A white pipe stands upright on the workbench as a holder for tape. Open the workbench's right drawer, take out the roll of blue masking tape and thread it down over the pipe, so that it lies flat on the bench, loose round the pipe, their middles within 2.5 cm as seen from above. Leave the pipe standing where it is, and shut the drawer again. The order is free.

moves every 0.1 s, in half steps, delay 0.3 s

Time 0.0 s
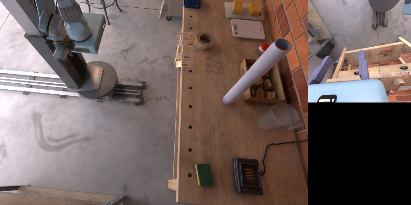C566 R401684389500600500510500600072e387593459

hold
R500504500
R500518500e500518500
R500534500e500536500
R500546500e501544499
R500550500e502542496
R500546500e500540497
R500540500e500540500
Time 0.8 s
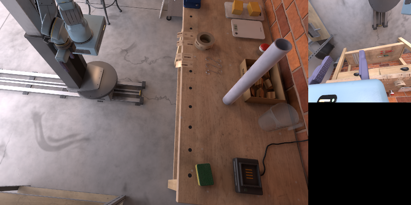C566 R401689389500600500510500600072e387597459

R500538500e500540500
R500538500e499540501
R500528500e498538507
hold
hold
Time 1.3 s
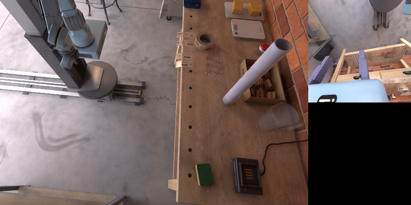C566 R401701389500600500510500600072e387608458

hold
hold
hold
B501500500
B508500500
B521500500
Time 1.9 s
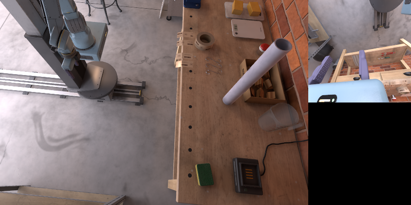C566 R401703389500600500510500600072e387613459

B535500500
B547500500
B554500500
B558500500
B558500500
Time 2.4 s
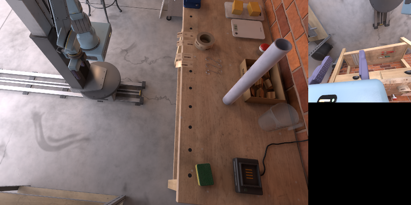C566 R412703388500600500510500600072e395613458

B554500500
B547500500
B536500500
B523500500
B510500500
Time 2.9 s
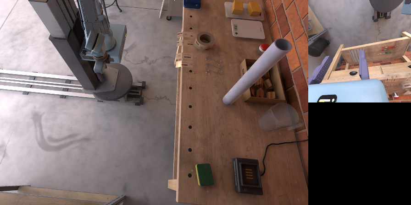C566 R443704385500600500510500600072e425613455

hold
hold
hold
hold
hold
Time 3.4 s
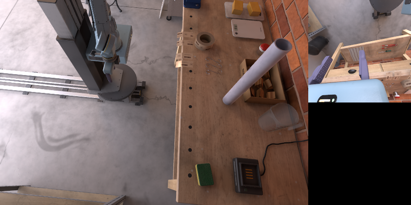C566 R451704384500600500510500600072e437613454

R520510490492500497468
R542520478485498492500
R563528468479496489500
R576534462472496487500
R584538459467498484500
R589538458466498483500
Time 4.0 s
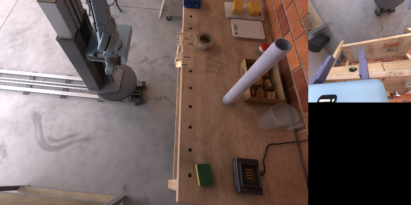C566 R455706382503600494509506599060e437613453

R590538457467496484500
R592540455466496483500
R589540455466496483500
R583538458466494483500
R580538461466492483500
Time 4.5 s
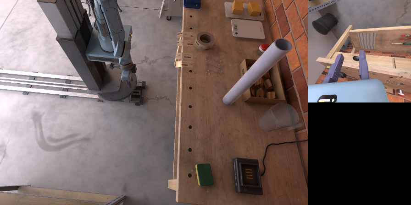C566 R478715371516593467509532594040e445616446

R576538462467492484500
R571538463467492484500
R569538463465490485500
R563538465465490485500
R561538467467488484500
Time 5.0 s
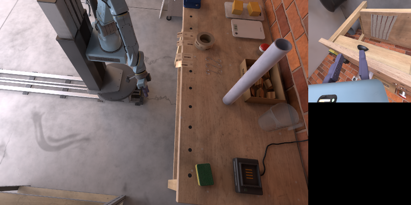C566 R500726359532575442510558581040e458624433

R554536468468488486500
R551536467467488487500
R550536472467486487500
R544538474468486486500
R540536475468486486500e520580442
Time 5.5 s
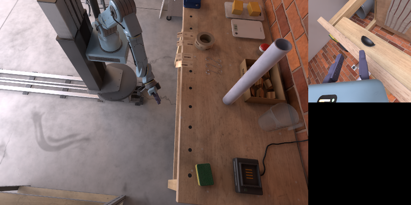C566 R517736349548548427512579560040e472639419

R538534477468484486500
R534534478468484486500
R531534480468484486500
R527534482471482486500
R525534483471482486500
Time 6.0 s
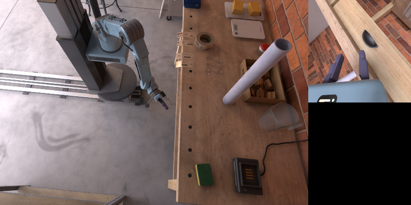C566 R529746342562519424517592536040e480660404

R524532484470482484500
R522532486470482484500
R519532485471482486500
R518532487471482486500
R516532488471482486500
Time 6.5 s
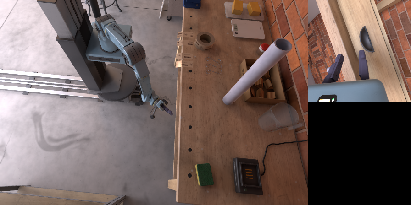C566 R537755337574489434526596513040e481684392

R513534488473482484500
R510530491474482486500
R509528492477484489500
R506522495481488490500
R504516496488490492500
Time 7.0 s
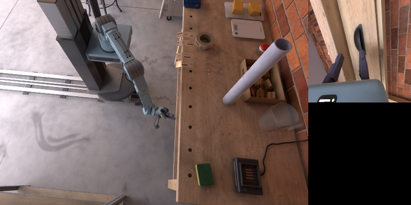C566 R542764334581462454538592492040e479710386

R503508497493494495500
hold
hold
hold
hold
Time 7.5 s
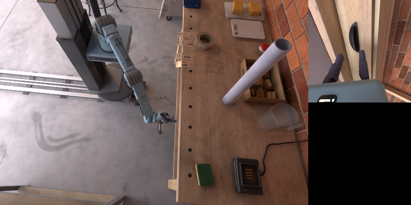C566 R544769332581450470547587483040e477728387

R514488495
R529478490
R535474488
R535476488
R536474486
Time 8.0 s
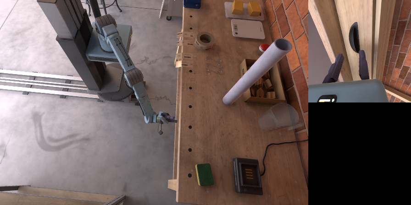C566 R546767331581450470547586483040e478728387

R535474488
R522476491
R507480496
R501488499
hold
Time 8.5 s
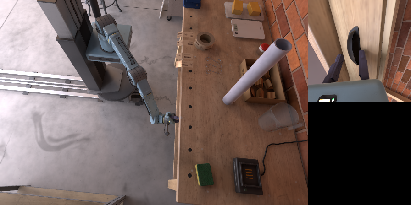C566 R555760328581450470547587483040e483727390

hold
R500500500500500500460
hold
hold
hold
hold
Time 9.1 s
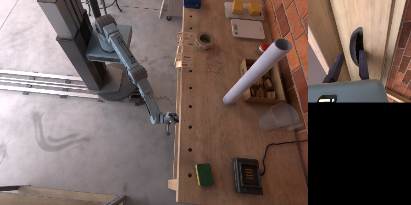C566 R556758328581450470547587483038e484725390

hold
R500506500
R493506501
R483506502
R466506504
R450506504
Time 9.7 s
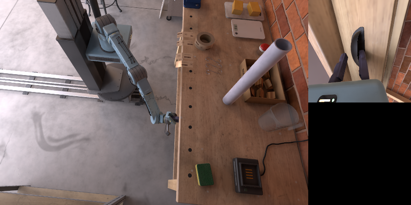C566 R555757328581449470548586483030e484724390

R427506506
R412506506
R405506507
R402506507
R399506507
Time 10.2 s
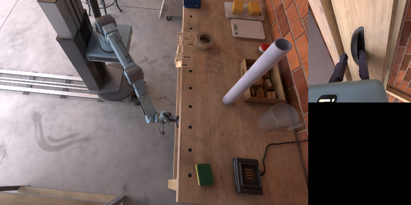C566 R544758329581449470548586484030e479719386

R398506506
R399506507
R398506506
R398506506
R398506506
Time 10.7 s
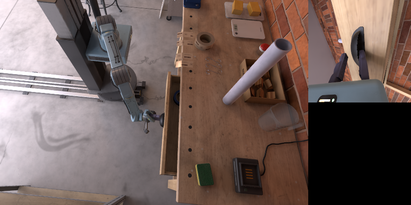C566 R519758331581449470548586484030e461711379

R398506506
R398506506
R405506505
R416506502
R436506501
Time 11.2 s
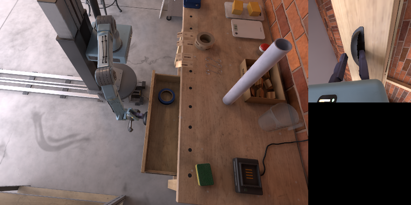C566 R496758334581449471548586484030e442707375

R452506500
R472506498
hold
hold
R486518499500502503510e499514499
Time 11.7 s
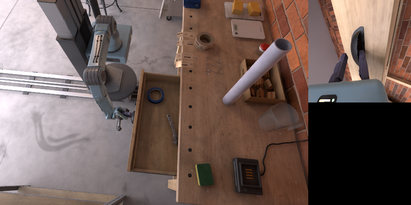C566 R477758336581449471548586483030e427706374

R476530503e492520500
R465530509497502503500
R467516514496500504500
R478496512491498508500e480488502
R491478511485498513500e491466502
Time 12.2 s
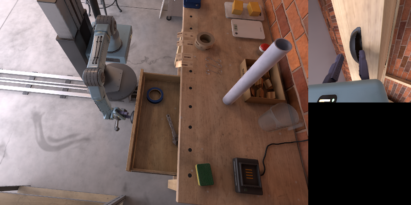C566 R473762336581450470547587483040e426708374

R498460510479496519500e511444503
R502450511475494523500e529430506
R505444512473494524500e528422510
R505442512472494525500e525424513
R502442511472494525500
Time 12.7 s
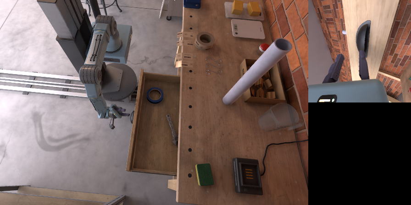C566 R469757339588457478537589472040e423703375

R504444513472494525500
R508448512472494525500
R511452512472494525500
R515456514472494525500
R518460514473492524500
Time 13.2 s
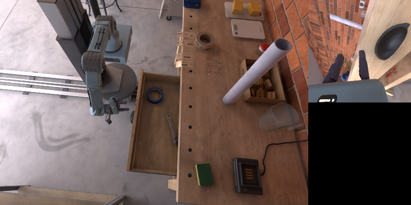C566 R470741343597475492518585450040e432682379

R522466515473494524500
R523470517472494525500
R529472517472494525500
R530476516472494525500
R532480517472494525500
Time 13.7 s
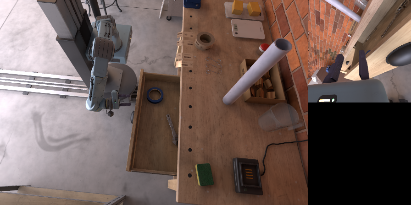C566 R475730347600498501502571430040e446666386

R534482517473494524500
R537482518473494524500e581484548
R536484519472494525500
R536486516472494525500
R536486516473494527500
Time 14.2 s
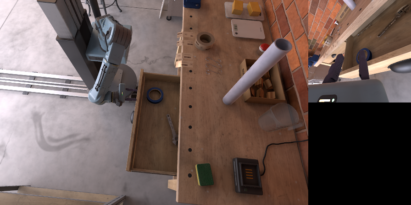C566 R483724351597523504492549413040e465658398

R536488516474494528500
R536492516476494527500
R533498516479494530500
R532502514481494533500
R531508510484494533500
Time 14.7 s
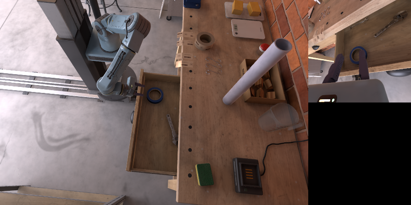C566 R493720356588548501488523403040e487656413

R529514509487496533500
R526520509490496536500
R524524508494496538500e557556543
R518530505499498538500e550560535
R518534505501500540500e544562528
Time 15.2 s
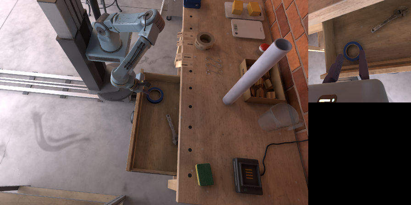C566 R501722359569572496490504401040e505662428

R514536504502500538500e538560525
R514538504502500536500
R513540502502500536500
R513540502502500536500
R510546502502500533500
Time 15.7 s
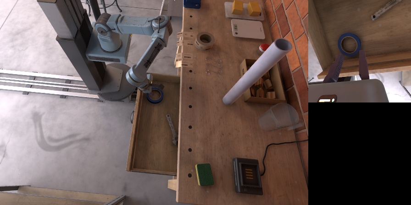C566 R506731360539592497491500400040e518678437

R507548502503500527500
R504548502503500521500
R501540501502500514500
R499526501
hold
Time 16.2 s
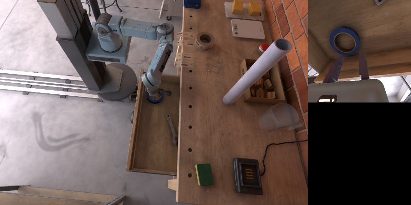C566 R509743361510600499491500400040e524693441

R500500500500500500500
hold
hold
hold
R497522500e503524500
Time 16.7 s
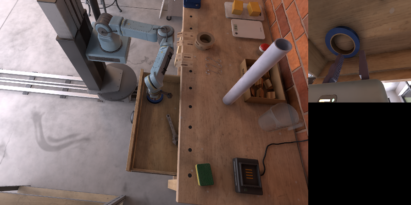C566 R509747361505600500491500400040e525698441

R496546498
R497558497
R496556498
R497552500
R498542504
R498532504
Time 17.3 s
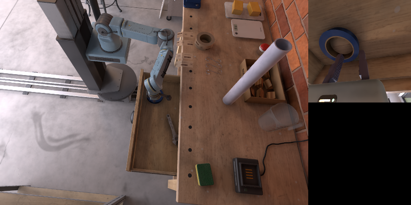C566 R508755361505600500491500400040e525704441

R500526506
R500514503
R501504501
hold
hold
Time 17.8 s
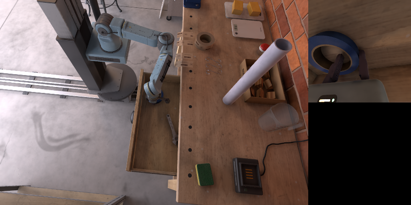C566 R508766361505600500491500400040e526711441

R500500500500500500460
hold
hold
hold
hold
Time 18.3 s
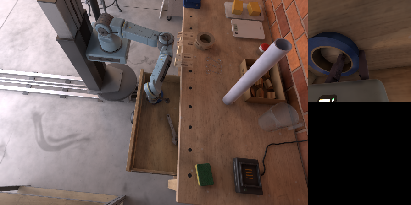C566 R508767362505600500491500400032e526712441

hold
R500490500e500498500
R500470500e500490500
R501444499500502500500e499468499
R503422495500506500500
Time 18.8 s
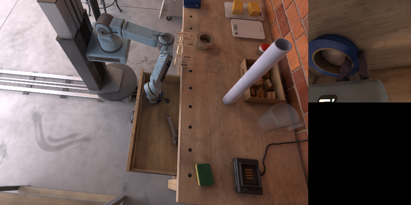C566 R508767362505600500491500400018e526712441

R503408492500510500500
R505396488500514500500
R506390486500516500500
R508388485500516500500e479426489
R515398484500516500500
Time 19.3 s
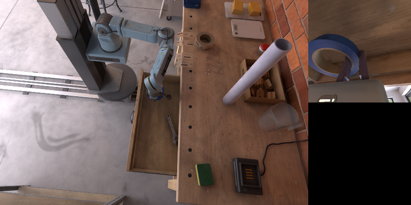C566 R508748360505600499485500401018e525701441

R527416482501518499500
R546436480501518499500
R568462477500518500500
R588484475500518500500
R599498476500518500500e486510464
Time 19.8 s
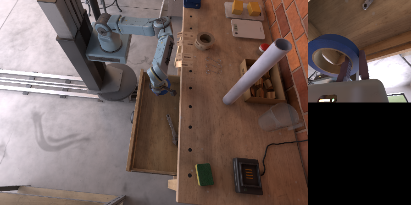C566 R513721356505600498469500405018e519681438

R598506474500518500500
R590514478501514499500
R566520484500510497500
R542534490500508497500
R522538494
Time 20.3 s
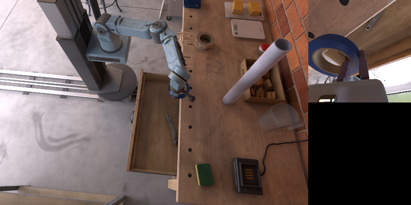C566 R538718349503600498453500412018e514679429

R509532498
R501520501
R500510500
hold
hold
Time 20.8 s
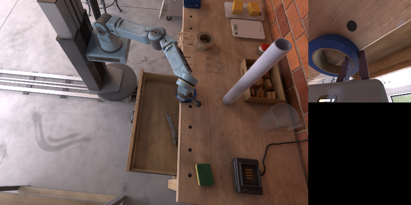C566 R546726347505600498449500414018e513685423

hold
hold
R500500500500500500512
hold
hold
hold
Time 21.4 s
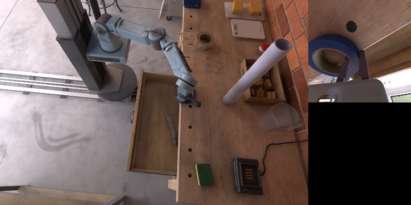C566 R546727347505600497449500414018e513686423

R497492500
R495478497
R489464497
R482460498501504499500
R472468498503508495500
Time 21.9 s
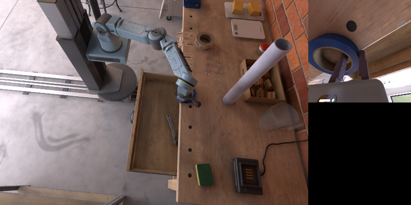C566 R545725347505600497449500414030e513685423

R458484495505512490500
R446502494508518485500
R432510493511524482500e498486507
R423516491512528481500e493486495
R420516489514528480500e485484489
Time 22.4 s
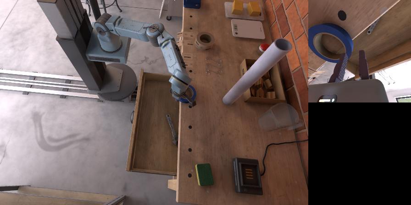C566 R537718345510599500443506418030e511679424

R417516488513528478500
R418516490513528478500
R420516491514528480500
R420514489514528480500
R419516487513528478500
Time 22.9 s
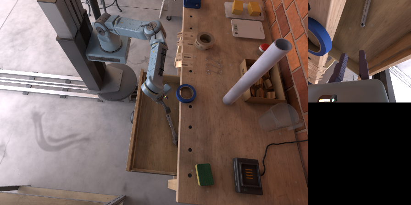C566 R516722343531595506428527437030e508674422

R420514489513528478500e460488464
R420516489514528480500
R419516487514528480500
R420520489513528478500
R426528489513528478500
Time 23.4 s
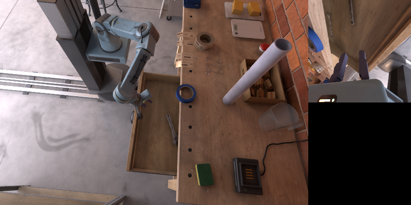C566 R494727340551586506422549462030e498669414

R431542489511528479500
R441560491512526481500e460526455
R458576495511524482500e468540456
R473588497509520486500e478548461
R489580499506516489500e486548469
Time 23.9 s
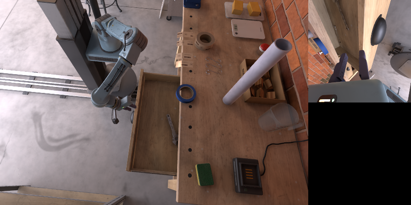C566 R474735337568573499427568489030e483667402

R501564499505512490500e495540480
R517542498503508495500
R533520498
R547506496500500494500
R560500495498500486500
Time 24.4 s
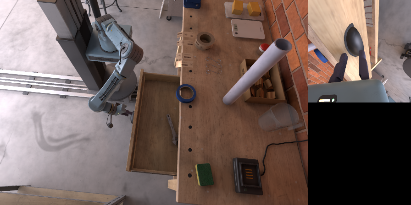C566 R470755337576564493436577505030e478679392

R580502493498500477500
R595502493496498469500
R602502491496498463500e503514497
R605502492498500462500e504520496
R604502493496500463500e506526495
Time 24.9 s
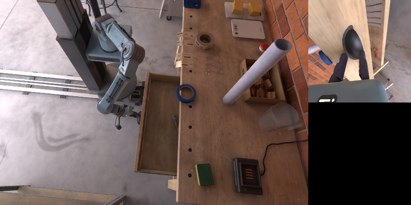C566 R484757335584554492446584506030e480680393

R602502491495500461500
R602502491495500461500
R600502491496500463500
R598502493498500467500
R595500493500500479500
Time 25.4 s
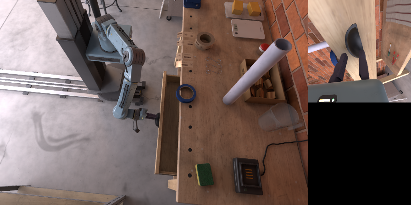C566 R512757333597521491479598502030e481686391

R592500492499500490500
R588500494
R574500496
R553500496500500500500
R536500498e519516512
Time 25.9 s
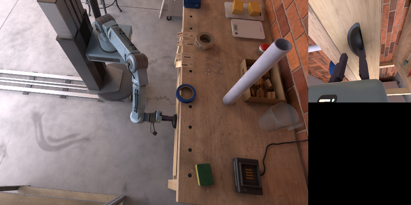C566 R538757330600500491500600500030e484697391

R527500497
R520500498
R513500496
R510500499
hold
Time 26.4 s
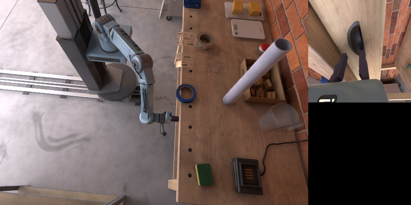C566 R550757329600500491500600500030e491703394

hold
R477498502500500500505
R449494503
R425490506
R419490508
R428484519
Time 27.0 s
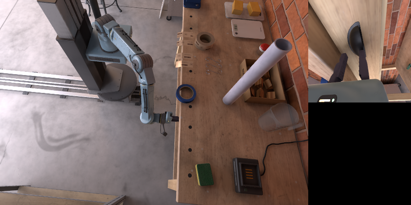C566 R549757329600500491500600500031e491702394

R440478532
R466466549
R484456563e511432528
R500446575
R506444578
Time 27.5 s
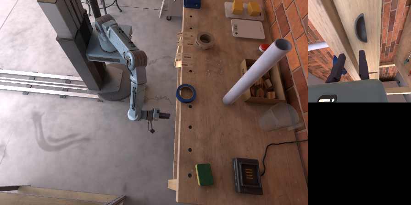C566 R530753334600500490500600500035e483691392

R510440571
R514440557
R513446539
R511458525
R506476513
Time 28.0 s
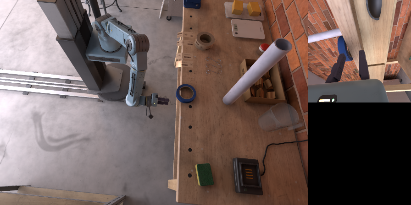C566 R529741351600500490500600500035e486671402

hold
hold
hold
hold
R517498504500500500509
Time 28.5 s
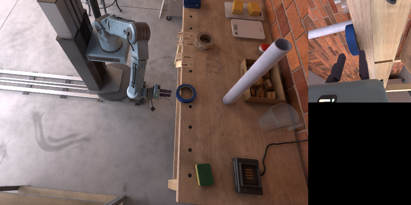C566 R531730359600500490500600500035e487661408

R535498509
R543498512
R541498509
R535492509e522500521
R525490507
R511492503
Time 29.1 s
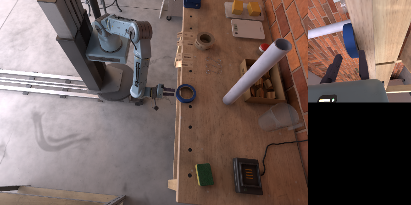C566 R537729360600500491500600500044e490662411

hold
R500500500
hold
R500500500500500500460
R500500500500500500460
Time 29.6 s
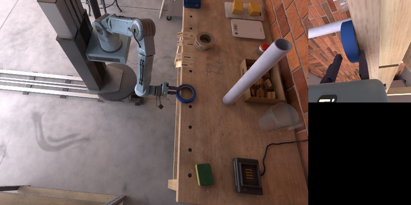C566 R543728362600500491500600500044e493661414

R500500500500500500460
hold
hold
hold
hold
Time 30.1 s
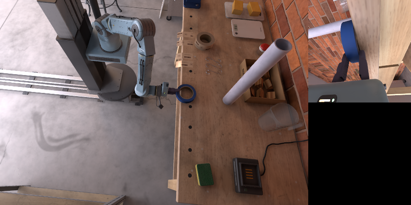C566 R543728362600500491500600500025e493661414

hold
R500498500
R500488500e501490501
R500474500e500474500
R500462500e500462500
R500452500e499456501
R501448501e498452504
R500454500e499456501
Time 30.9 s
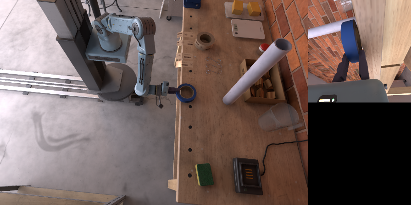C566 R543725362600500491500600500024e493658414

R500460500e499460499
R500460500e499462499
R500462500e501462499
R500460500e501460499
R500456500e499456499
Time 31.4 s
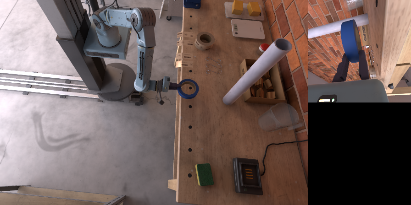C566 R543712362600500490500600500024e493646415

R500456500e499458499
R500460500e500460500
R500458500e500460500
R500458500e500460500
R500462500e500462497
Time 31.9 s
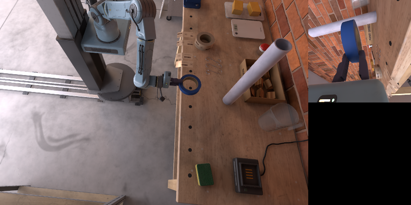C566 R543701362600500490500600500024e493635415

R500472500e502468493
R500486500e502482493
R500496500e500496497
hold
hold
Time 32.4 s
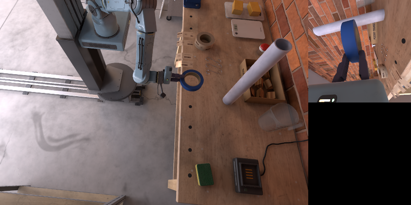C566 R543691362600500491500600500024e493624414

hold
hold
R500474500
R503448500
R513424499500502500500
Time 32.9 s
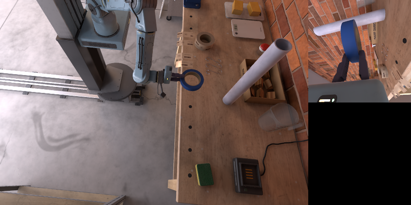C566 R543690362600500491500600500024e493624414

R523414498500504500500
R531404499499504499500
R536400498499506499500e497454554
R536400498500506500500e498458555
R536398498501506499500
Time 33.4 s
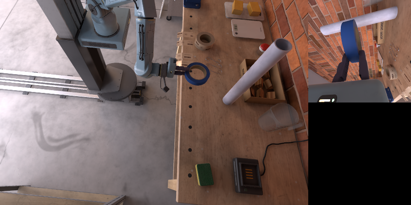C566 R547673361599500489500600500024e491615421

R534400496500506497500
R536400498499506499500
R537400499500506500500
R536400498500506500500
R536400495499506499500e498484531
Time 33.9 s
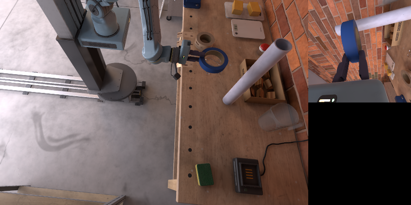C566 R556646360599500484500600500024e489603435

R538402498499506499500
R547410498
R554418494500504500500
R567440491500506500500
R580462493
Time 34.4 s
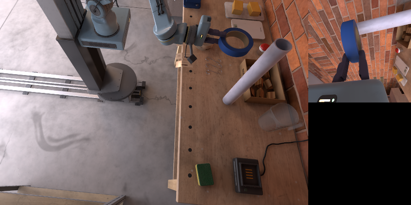C566 R567619360598500478500600500024e488598444

R586484491499504499500
R586496488
R584504489500502497500
R577508487
R564508491500502500500
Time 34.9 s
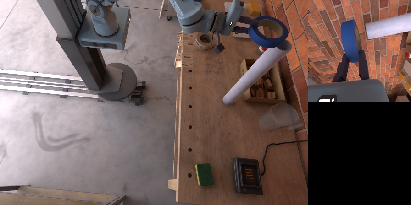C566 R587607357597500475500600500024e495604441

R546506494
R524504497
hold
hold
hold
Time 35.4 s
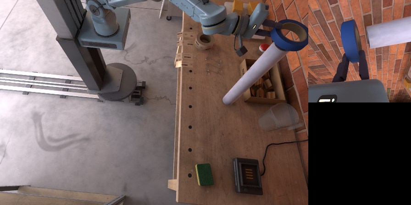C566 R604608355596500473500600500024e504620432

hold
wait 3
R497510497
R495520494
R496530496
R499538499
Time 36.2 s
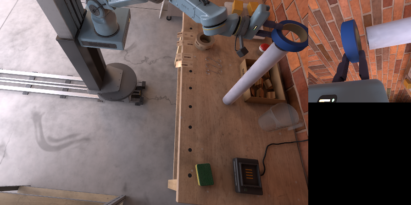C566 R604608355596500473500600500024e504622431

R501542501e512506513
R501546501
R501554501
R499566499
R500582500
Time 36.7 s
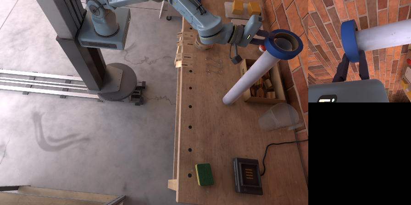C566 R604618354596500474500600500024e506622433

R501594501
R501598499
R501600499
R499600499
R500602500e522546494
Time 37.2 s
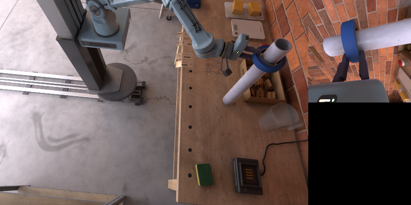C566 R604639354596500473500600500024e509625435

R500602500e522550494
R501600501e519552491
R499598499
R499598499
R500600500
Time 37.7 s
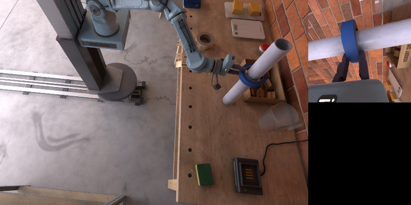C566 R604667354596500474500600500024e514636434

R501598501
R500596500501500501500
R500592500503500506500
R500586500502500511500
R500576500503500516500
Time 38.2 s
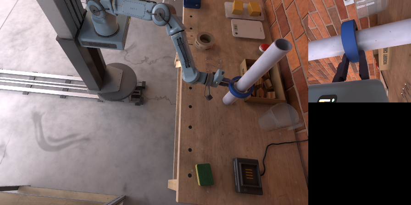C566 R604694354596500474500600500024e518652429

R499562501505500517500
R499546501505500517500
R500534500503500516500
R500528500505500514500
R500522500504500510500
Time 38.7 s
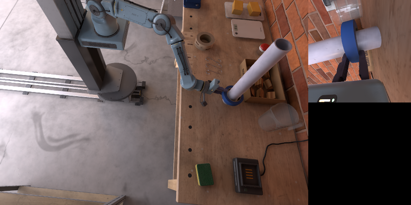C566 R604715354596513474487599504024e519665427

R500514500501500507500
R500508500
hold
hold
hold
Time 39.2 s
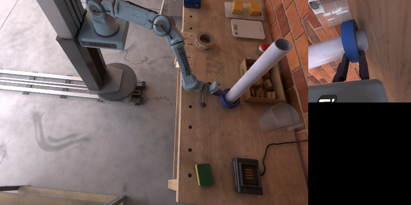C566 R604721354594524474477597506024e519667428

R500498500500500500510
R500498500500500500509
hold
hold
R497504500500500503500
R493506501504500510500
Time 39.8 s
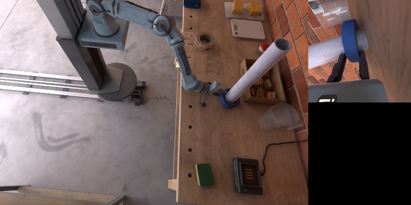C566 R604721354594524474476597506034e520667428

R491508502505500514500
R490508504505500517500
R487510504505500517500
R483506505504500513500e505488514
R474502507502500509500
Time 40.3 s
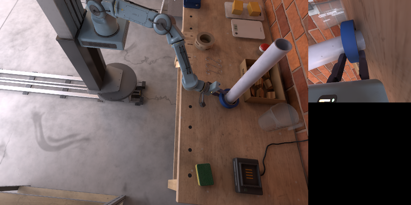C566 R602723355591532475469595509033e520666428

R468496510501500507500
R463488509
R461482511
R471482510
R487490504
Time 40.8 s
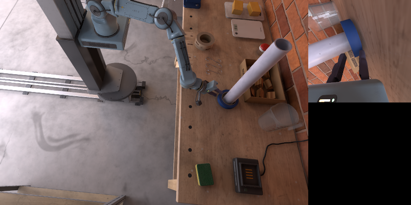C566 R596723356588542476460591511033e521660432

hold
R501500499
hold
R489490502500500500539
R467474508
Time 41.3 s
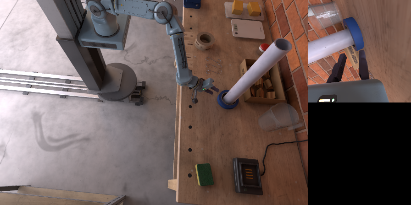C566 R591720358588542476460591511033e520654434

R448458514
R438452518
R440454516
R450460513
R465474509
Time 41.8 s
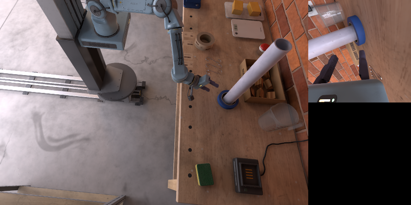C566 R583714360588542476460591511063e519646435

hold
R499498501
hold
hold
hold
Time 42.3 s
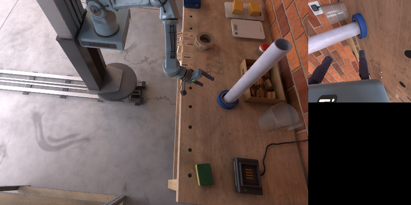C566 R573706363588542476460591511072e515634438

hold
hold
hold
hold
hold
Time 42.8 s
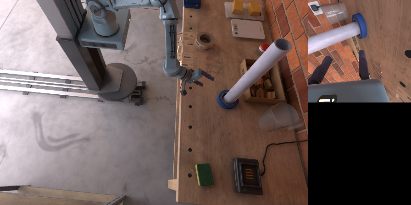C566 R573706363588542476460591511072e515634438

hold
hold
hold
hold
hold
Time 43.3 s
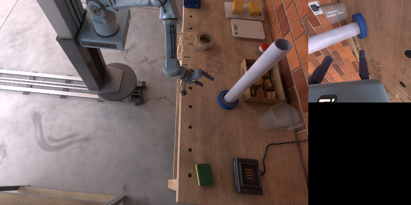C566 R573706363588542476460591511072e515634438

done
